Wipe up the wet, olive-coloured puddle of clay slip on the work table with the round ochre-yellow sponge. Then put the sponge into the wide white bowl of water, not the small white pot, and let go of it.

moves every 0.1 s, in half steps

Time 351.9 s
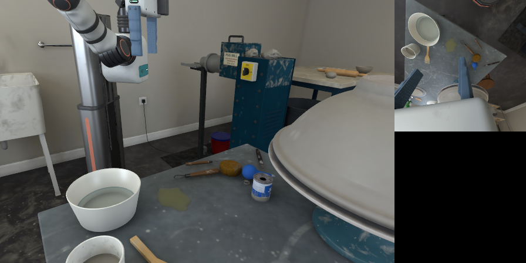C522 R470512412500600500514500599096e408476432

R501500502
hold
R504504499
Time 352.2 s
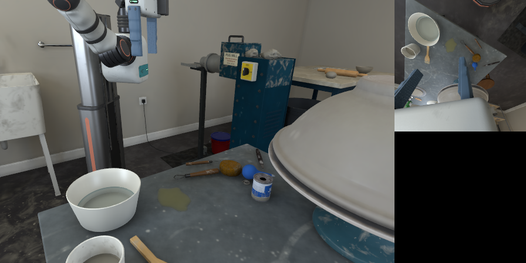C522 R470512412500600500514500599096e408476432

R508512494499500498500
R513522487
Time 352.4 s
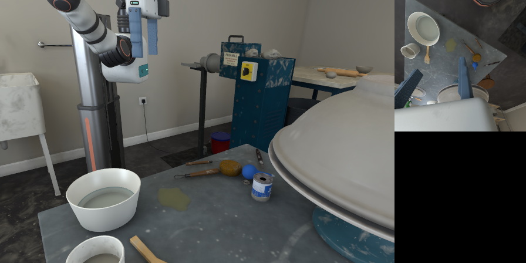C522 R471512411500600500514500599096e408477431

R517530479498502497500
R523540477498502497500
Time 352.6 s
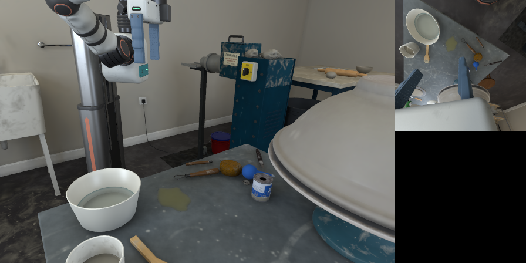C522 R472515409501600500514500599096e409480429

R529548475496502495500
R535558473495502494500
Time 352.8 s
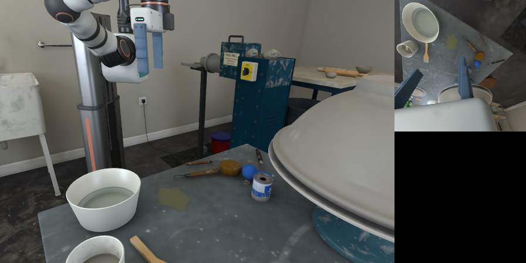C522 R475520406502600499515501599096e411485426

R540566474497502492500
R546574477495502491500
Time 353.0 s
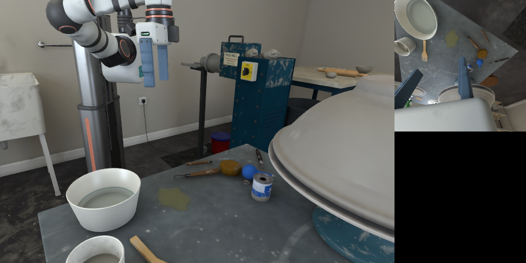C522 R480529402506600498516501599096e413492422

R551580481494504489500
R556586487495504486500
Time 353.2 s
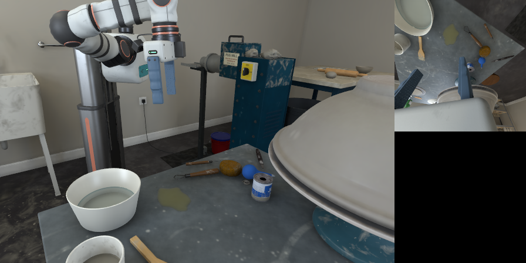C522 R485538400510599496517502599096e416500419

R559592495496504485500e529614482
R565594506497506482500e532618493
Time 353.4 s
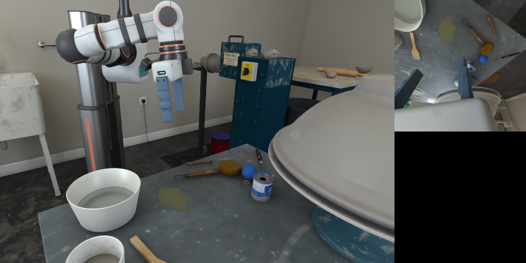C522 R491548399515599495518502598096e419512417

R568594516498508481500e531616504
R566592527499508478500e533612520
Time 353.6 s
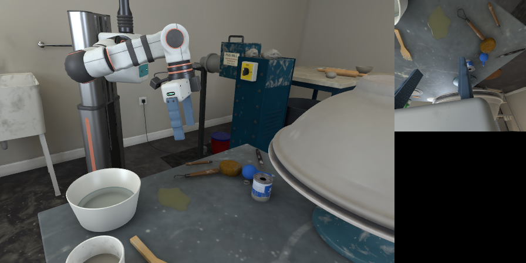C522 R499559400521597494521502598096e423525417

R568588539500510477500
R565582546500512477500
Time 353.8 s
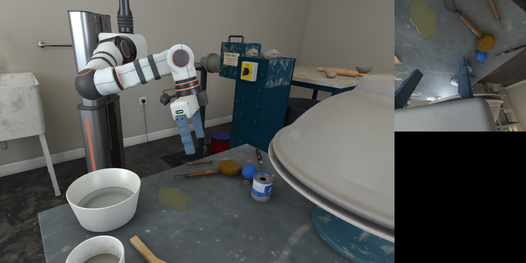C522 R506569404529595493525499597096e426538421

R560566542499514478500
R552544531495520481500
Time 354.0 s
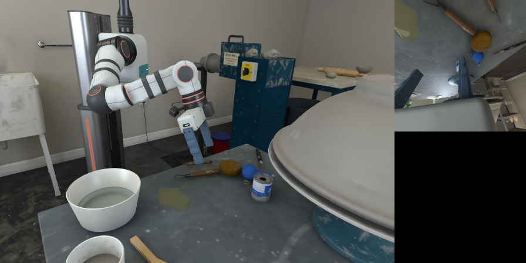C522 R511575407535593492528498596096e430550427

R544528524492526486500
R539518528491526489500
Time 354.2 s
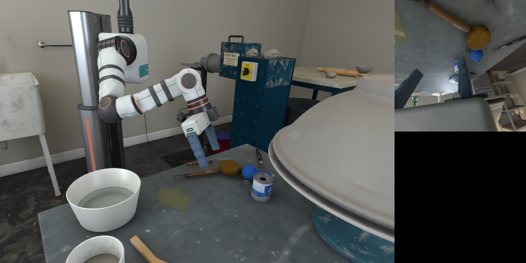C522 R518580411540590485539498592096e435559434

R535512536493526490500
R529508541495526494500
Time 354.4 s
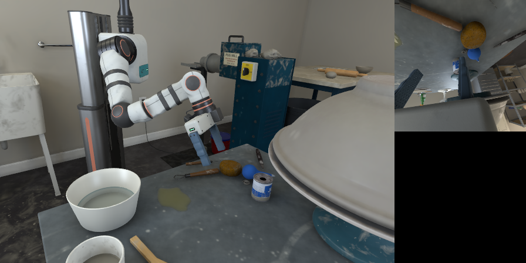C522 R522581414542588479548499588096e441565443

R525502546496524495500
R521496550498522497500
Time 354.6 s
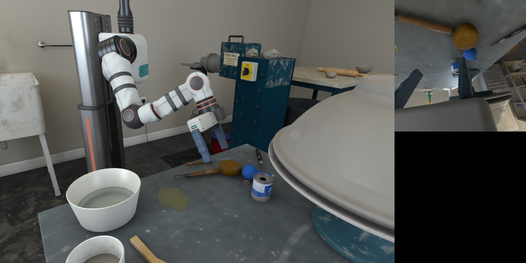C522 R525582419541587474556499583096e447569453

R515492552498522497500
R512490551497520500500
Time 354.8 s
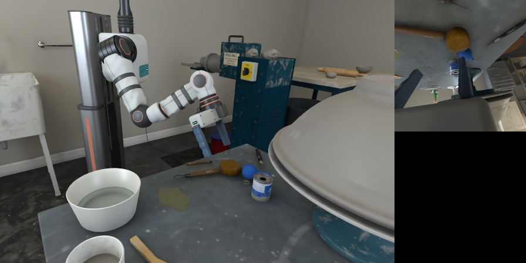C522 R526581425539587469563499578096e452571462

R508486550498516501500
R505486546500514500500
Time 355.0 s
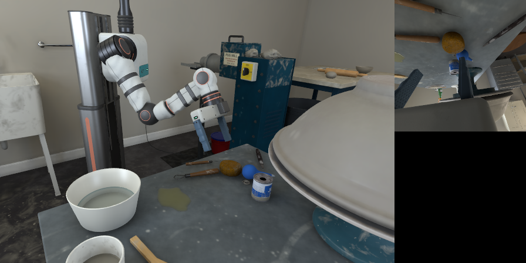C522 R527580431537587466568500574096e456571470

R503486540500512500500
R501486534500510500500
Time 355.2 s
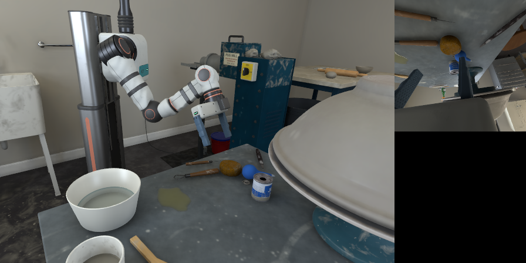C522 R528578435535587464571500570096e459570475

R499488528500506500500
R499492521500504500500
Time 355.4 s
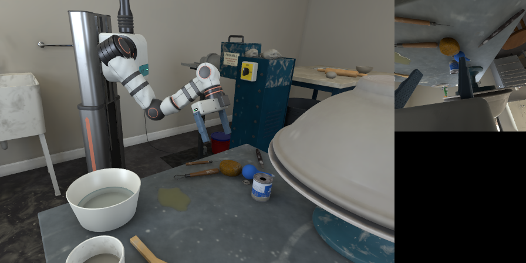C522 R528577438534587463573500568096e460570479

R500494513
R499496506
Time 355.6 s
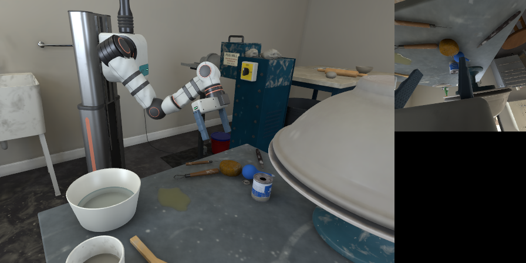C522 R528576440534587463574500567096e461569481

hold
hold
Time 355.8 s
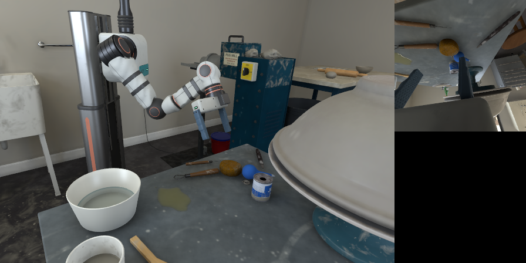C522 R528576440534587463574500567096e461569481

hold
hold
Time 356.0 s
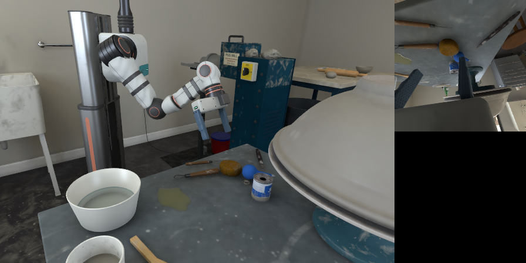C522 R528576440534587463574500568096e461569481

hold
R498498504
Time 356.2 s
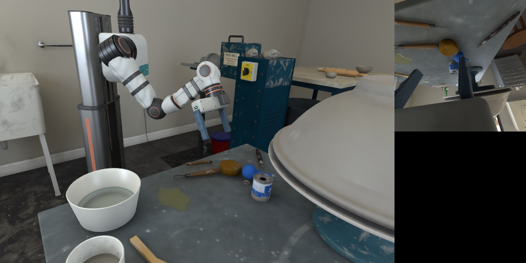C522 R528576440534587463574500568096e461569481

hold
hold
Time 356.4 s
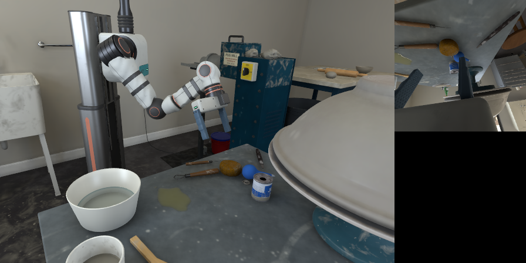C522 R528576440534587463574500568096e461569481

hold
R512524486500502500492
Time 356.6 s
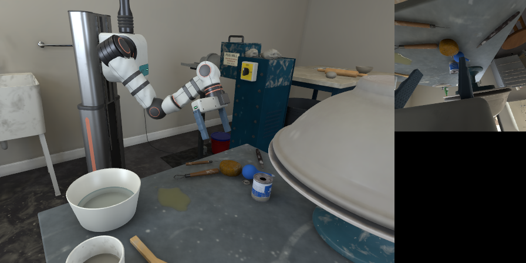C522 R528576440534587463574500568096e461569481

R527550469
R535564460500500500500
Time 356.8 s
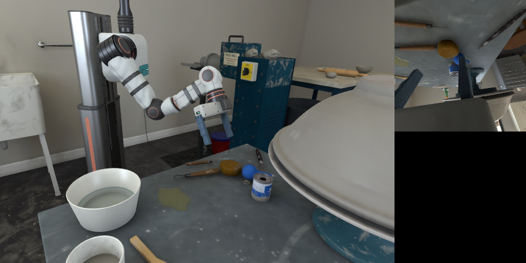C522 R530580438533587463574500567096e460570478

R536566462
R530562470
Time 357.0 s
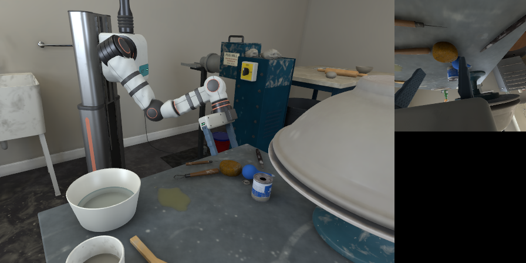C522 R534588433533587463574500567088e460569474

R521556479
R513548485
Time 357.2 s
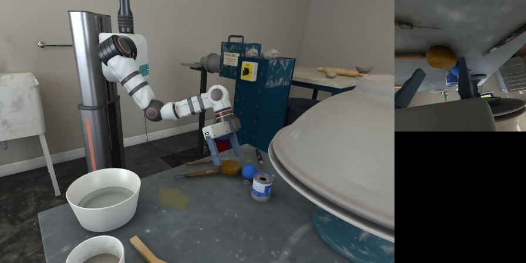C522 R538596429533587463574500567088e460569473

R509536488499500498486
R500520490
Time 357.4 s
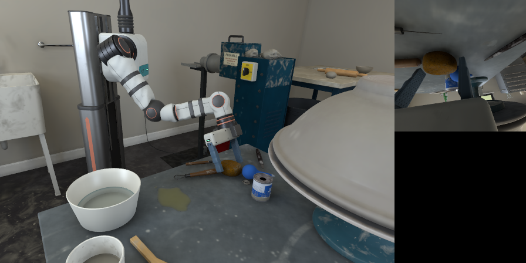C522 R539600428533587463574500567088e460569472

R491506492500500500472
R487498493
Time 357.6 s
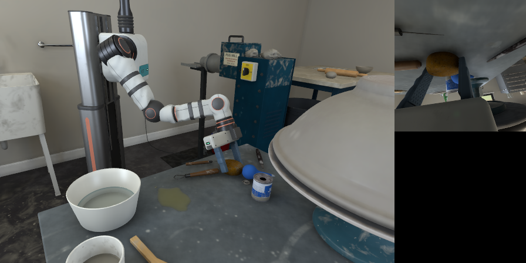C522 R538601426533587463574500567060e459569471

R488496491
R494498495
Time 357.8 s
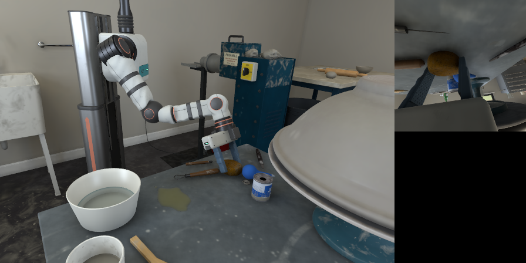C522 R537601426533587463574500567060e458570470

hold
R498498501
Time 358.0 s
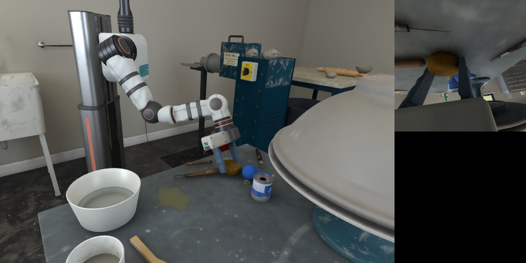C522 R537601425533587463574500567060e458570470

hold
hold
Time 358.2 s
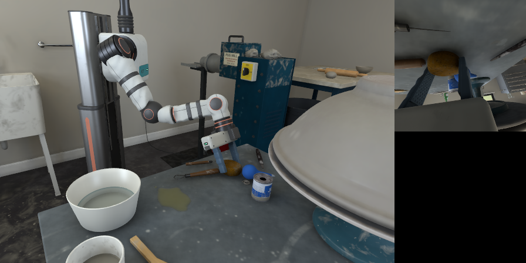C522 R537601425533587463574500567060e458570470

R498488501e498492501
R498472501e498474501
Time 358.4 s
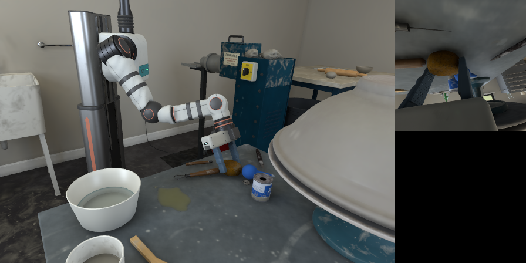C522 R537600425533587463574500567060e458569470

R500458503e498462501
R498450504e500458500
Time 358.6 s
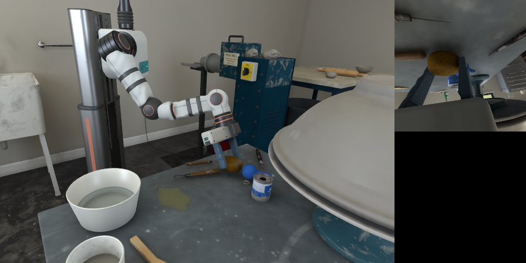C522 R537596425533587463574500567060e458565470

R497450502e500458500
R498456501e499458498
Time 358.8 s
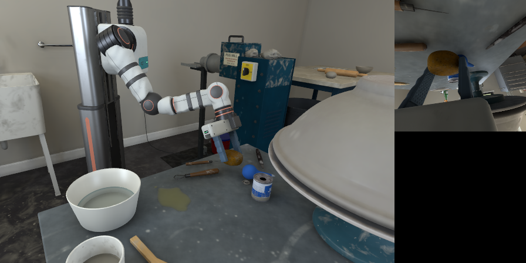C522 R537590425533587463574500567060e458560470

R498468501e497462500
Re496478501
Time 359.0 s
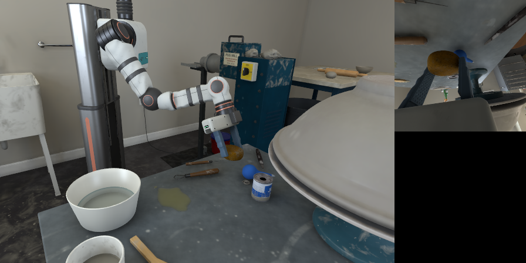C522 R537586425533587463574500567060e458556470

hold
hold
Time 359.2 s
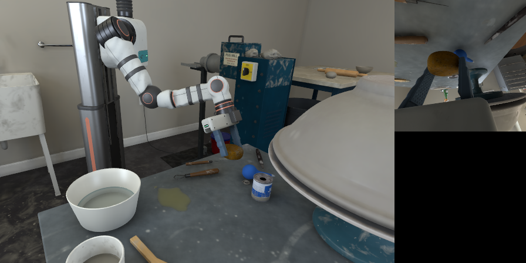C522 R536586425533587463574500567060e458555470

hold
hold
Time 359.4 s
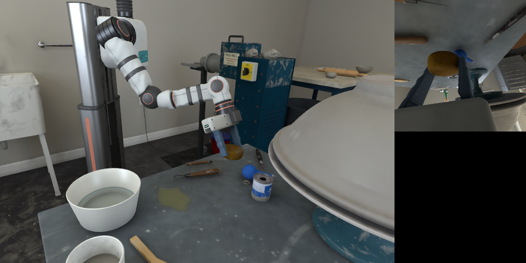C522 R536586425533587463574500567060e458555470

R474498482499514498500
R446500463499530498500
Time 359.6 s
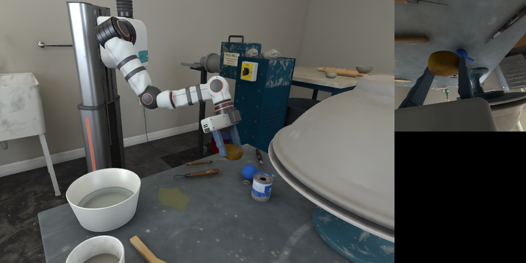C522 R534586423532587462577500564060e457556469

R436502456500536500500
R436502456500536500500
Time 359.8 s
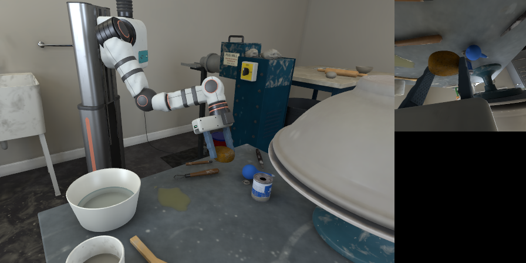C522 R529586420528586458583500556060e453557466

R435504454500536500500
R433504453500536503500
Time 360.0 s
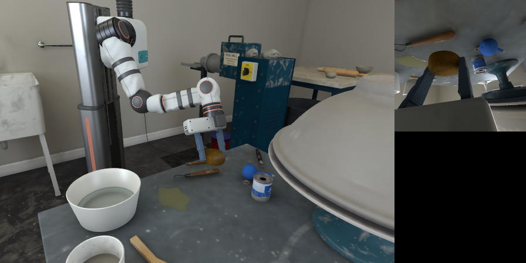C522 R520587413521586454591499541060e449558463

R432504454500536503500
R433506456500536500500
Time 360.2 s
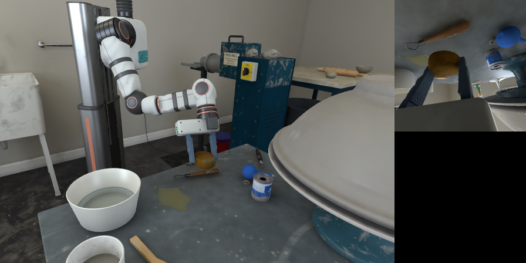C522 R513588408514587452596500527060e445558459

R435510454500538500500
R435516454498538501500
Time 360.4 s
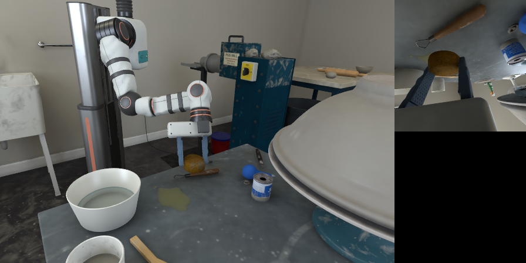C522 R506589403507587451599499513060e441558455

R437526458498536501500
R441536462501534502500
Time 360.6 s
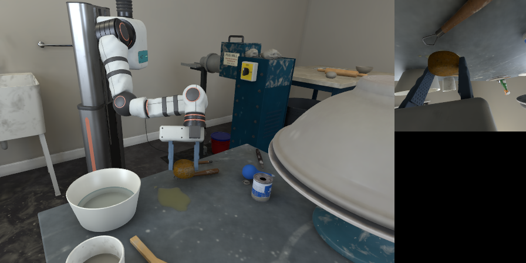C522 R499592398500586450600500499060e438557451

R452546471501526502500
R464550482500516500500
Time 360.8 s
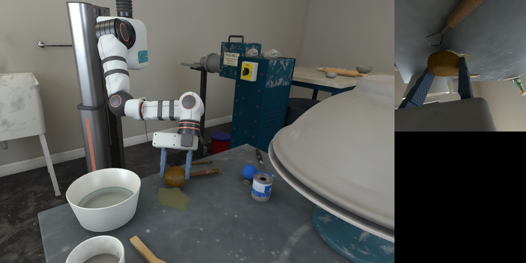C522 R493597394494587451599500488060e435557449

R462532499
R455512510500502500500
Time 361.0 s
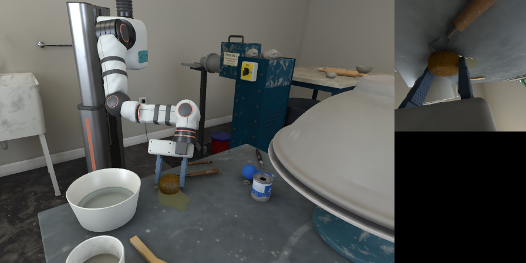C522 R489601393493587451599500485060e432557449

R451502502
R458500484
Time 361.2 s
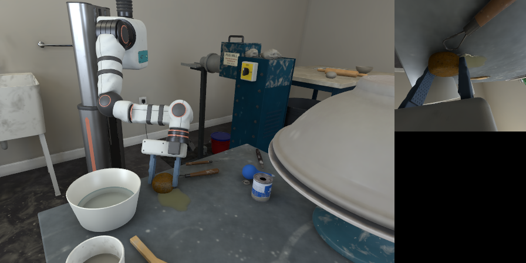C522 R485602394493587451599499485060e425556447

R484500467
R511500456
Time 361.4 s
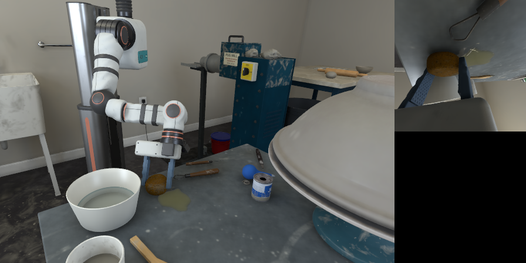C522 R481602390493587451599499485060e423554444

R527500454
R535500453
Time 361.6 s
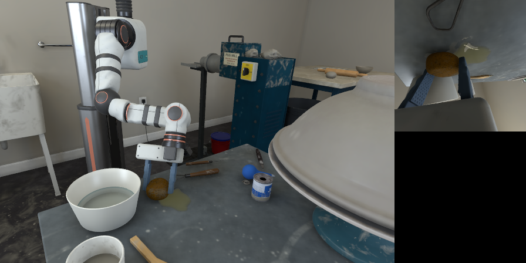C522 R484602385493587451599500485060e428553443

R536498455
R535498458
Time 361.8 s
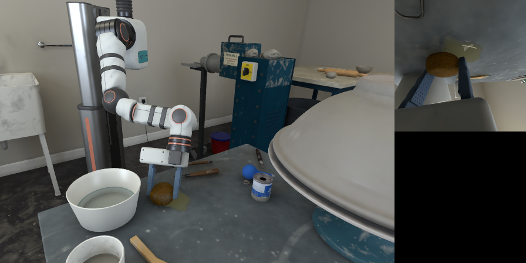C522 R488602379492587451599500485060e435552443

R540498464
R546498472
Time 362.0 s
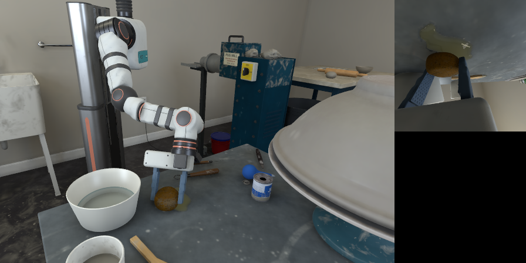C522 R492602375492587451599500485060e443550443

R552498485497500500500
R554498504
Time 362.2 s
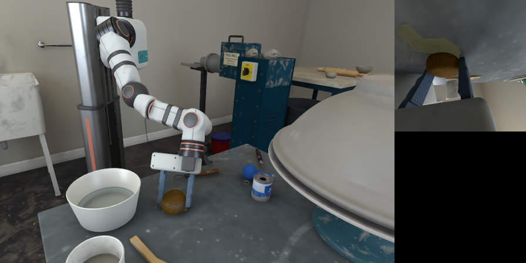C522 R496602373492587451599500485060e452546445

R542498528
R522498549
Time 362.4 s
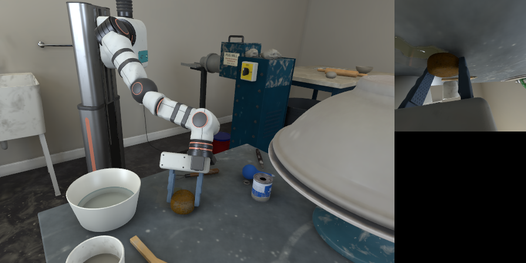C522 R502602375492587451599500485060e457544447

R500500556
R484500555
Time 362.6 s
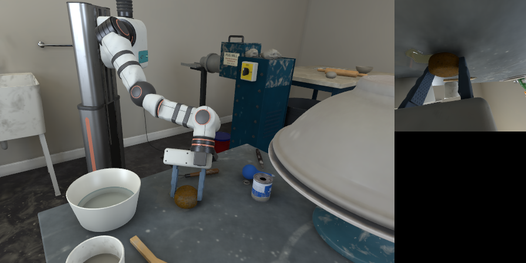C522 R503602379492586450599500485060e454548449

R472500552
R463500546
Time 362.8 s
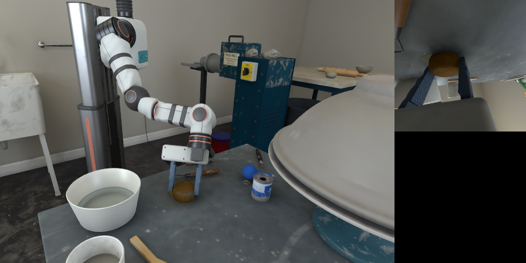C522 R500602386493586450599500485060e448553450

R454500538
R449500529
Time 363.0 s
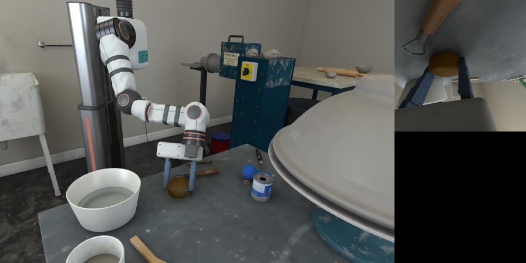C522 R497602390493586450599500485060e441556451

R445500524
R451500518
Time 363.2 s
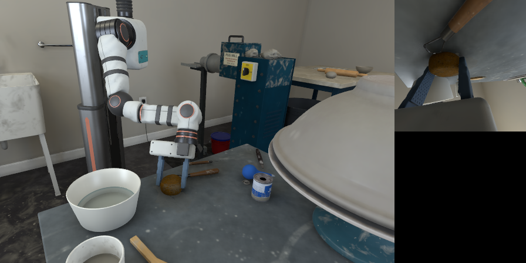C522 R491602392493586450599499485060e433557449

R480500493
R510500467
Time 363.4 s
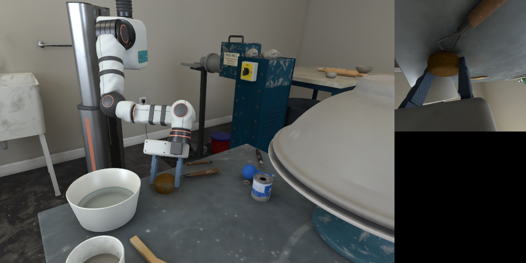C522 R487602392493586450599499485060e430557448

R530502457
R537500456
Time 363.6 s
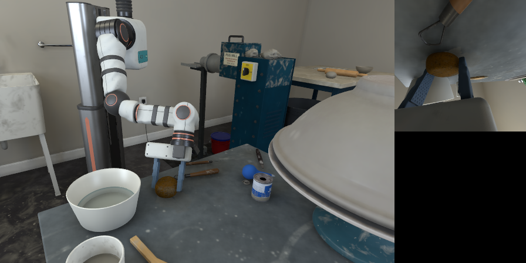C522 R490602387492587451599500485060e435555447

R537496459
R532488466
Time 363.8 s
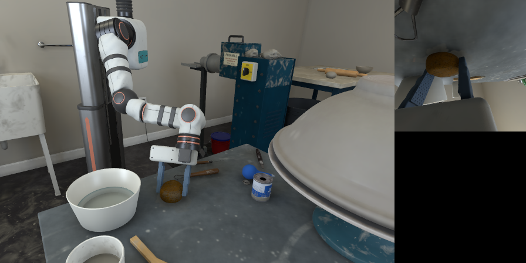C522 R493602384492587451599500485060e442553447

R519462478500506500500
R504436492500514500500
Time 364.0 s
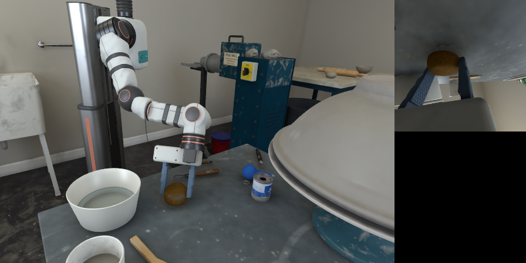C522 R496600380492587451599500484060e446550446

R495426496499520498500
R488432494497522500500
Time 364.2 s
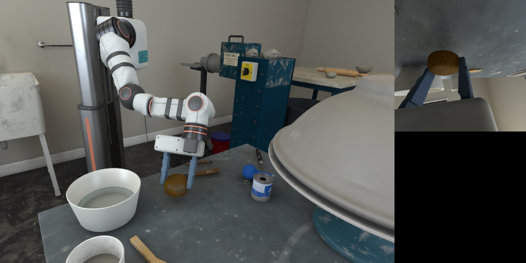C522 R496590379488587452597500476060e447548444

R491458495498514501500
R497486500500504500500
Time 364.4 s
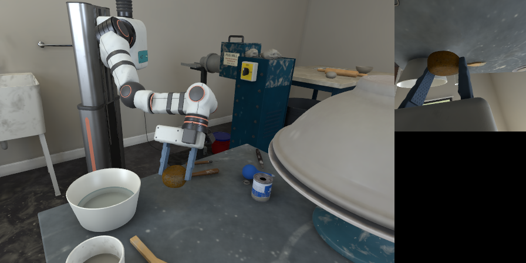C522 R495585378485587452595500470060e448547443

hold
hold
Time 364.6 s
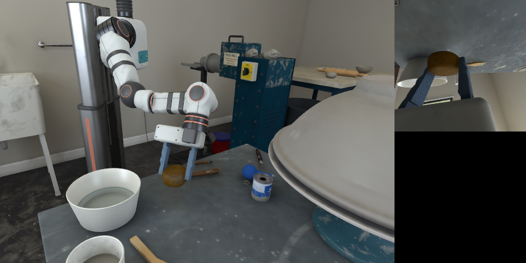C522 R495585378485587453595500470060e448547443

R482472493500510500500
R462448484500522500500
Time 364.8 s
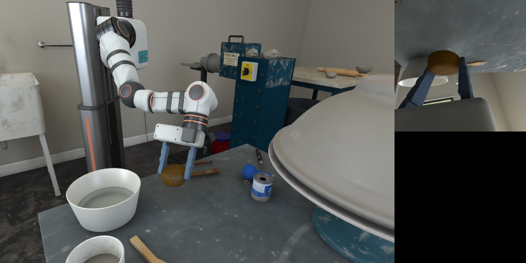C522 R493583378483587453594500467060e448546442

R441448475500528500500
R420462468500530500500
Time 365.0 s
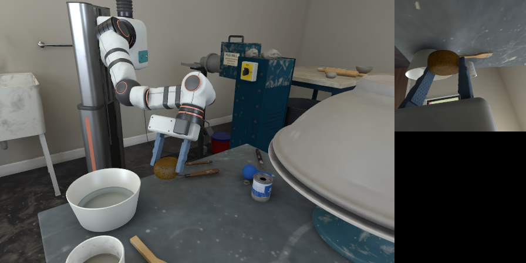C522 R487577375479587455590500457060e445544438

R409478464500530500500
R406492464500530500500
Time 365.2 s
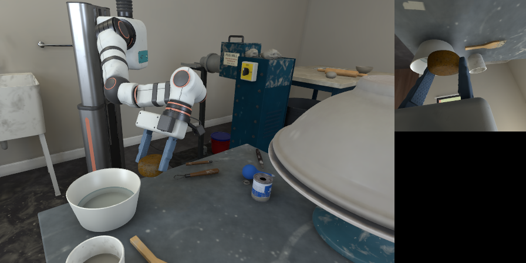C522 R478575371474587458585500447060e437540432

R406500466500532500500
R409508467500530500500
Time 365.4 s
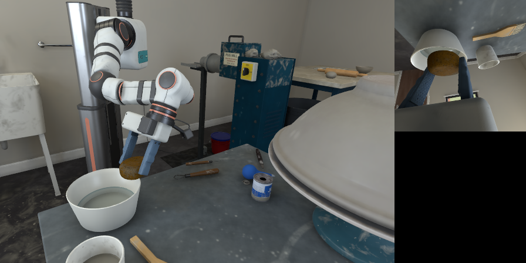C522 R467575366469587461577499437060e429536427

R424528473501524502500
R441548482501516502500
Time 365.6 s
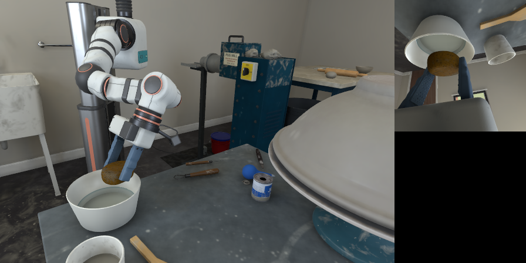C522 R458578363465587464571500430060e423531424

R465560491500508500500
R485562497
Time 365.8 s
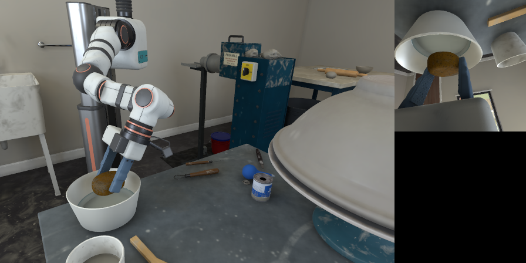C522 R454585361464587466568500427060e422533425

R494556502
R498542504
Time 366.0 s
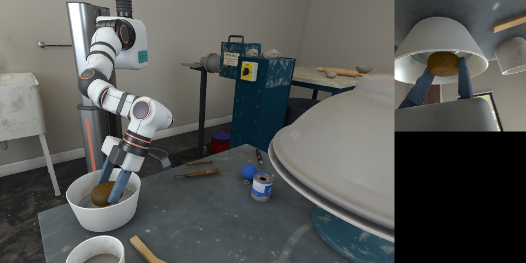C522 R453591361464587466568500427060e424537427

R501522504
hold
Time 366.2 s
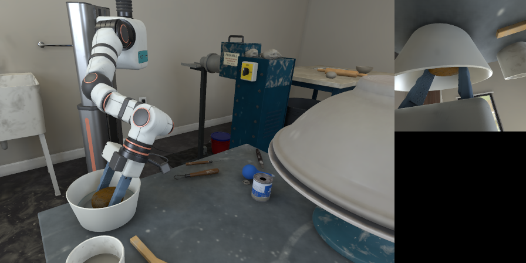C522 R453594361464587466568500427060e425539428

hold
hold
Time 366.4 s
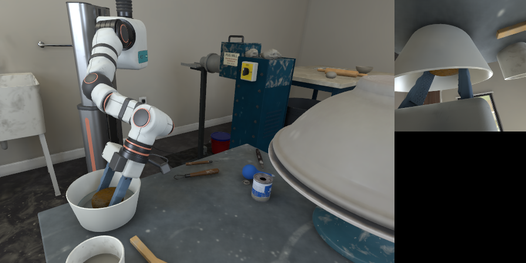C522 R453594361464587466568500427060e426539429

hold
R506498495500500500520
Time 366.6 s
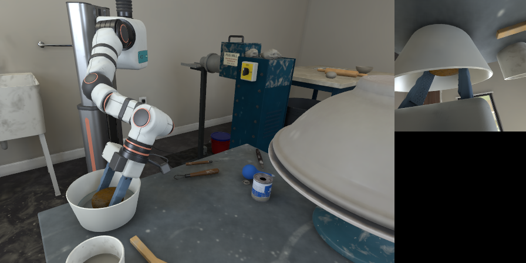C522 R453594361464587466568500427060e426539429

R511498489
R510500493
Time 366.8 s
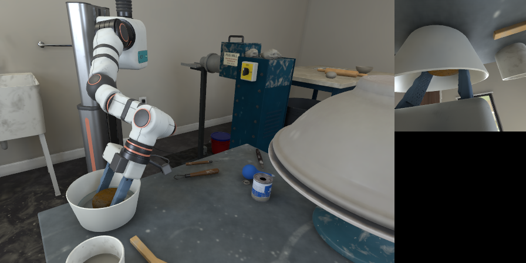C522 R455594360464587466568500427076e430539429

R503494500
R501472504
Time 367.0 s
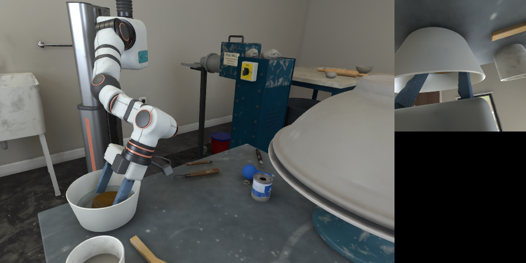C522 R455595359464587466568500427080e431539430

R502446506
R510428510
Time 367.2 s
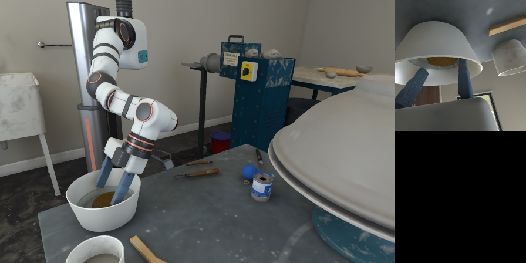C522 R456589360464587466568500427080e428537428

R518420517500500500516
R532424526
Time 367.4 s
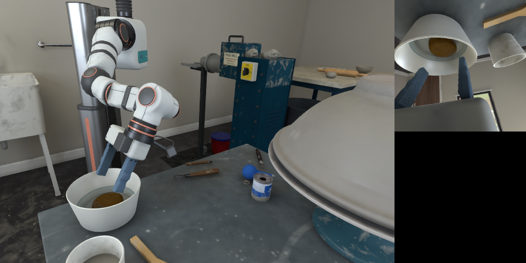C522 R458580361464587465569499427081e426534425

R541434534
R545446536
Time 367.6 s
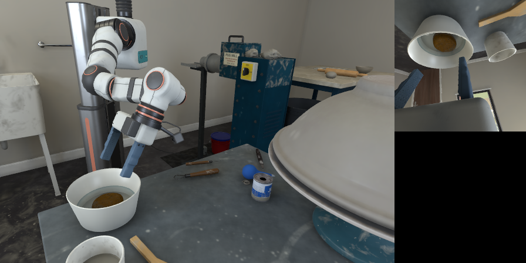C522 R462573364464587466569500427096e429533425

R543458533
R529478521
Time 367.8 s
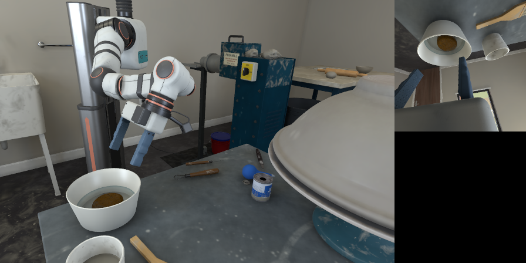C522 R467568368464587466568500427096e434534427

hold
hold
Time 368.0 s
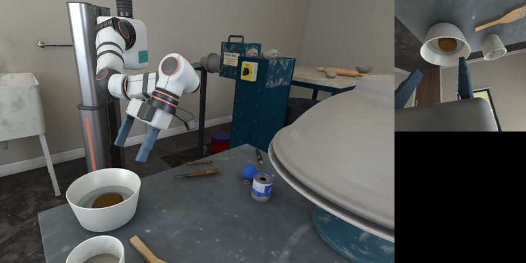C522 R469567369464587466568500427096e436535428

hold
hold
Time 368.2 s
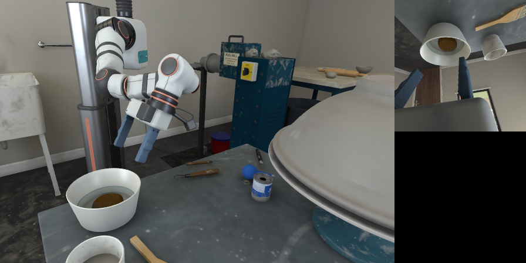C522 R468567368464587466568500427096e436535428

hold
hold
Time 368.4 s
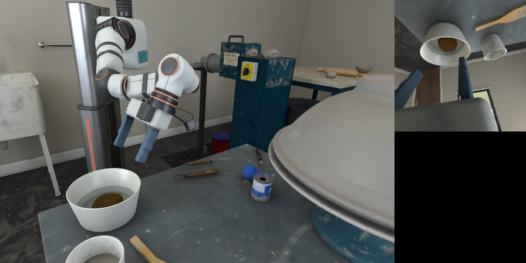C522 R468567368464587466568500427096e436535428

hold
hold
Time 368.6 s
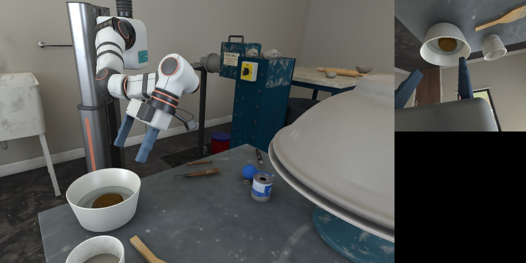C522 R468567368464587466568500427096e436535428

hold
hold
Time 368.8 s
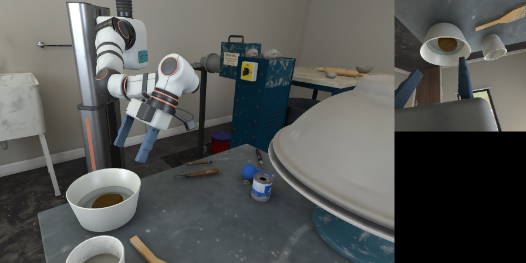C522 R468567368464587466568500427096e436535428

hold
hold
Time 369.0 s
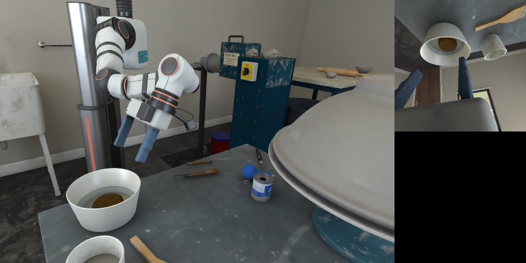C522 R468567368464587466568500427096e436535428

hold
hold
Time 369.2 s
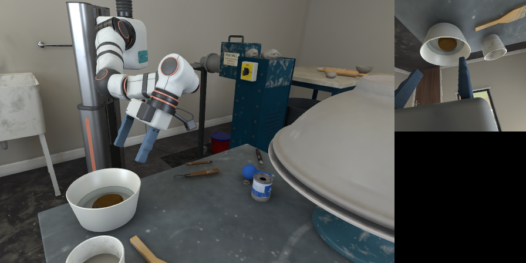C522 R468567368464587466568500427096e436535428

hold
hold
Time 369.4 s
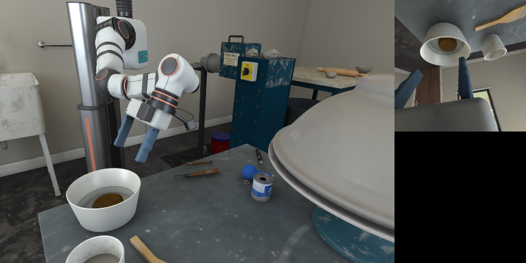C522 R468567368464587466568500427096e436535428

done
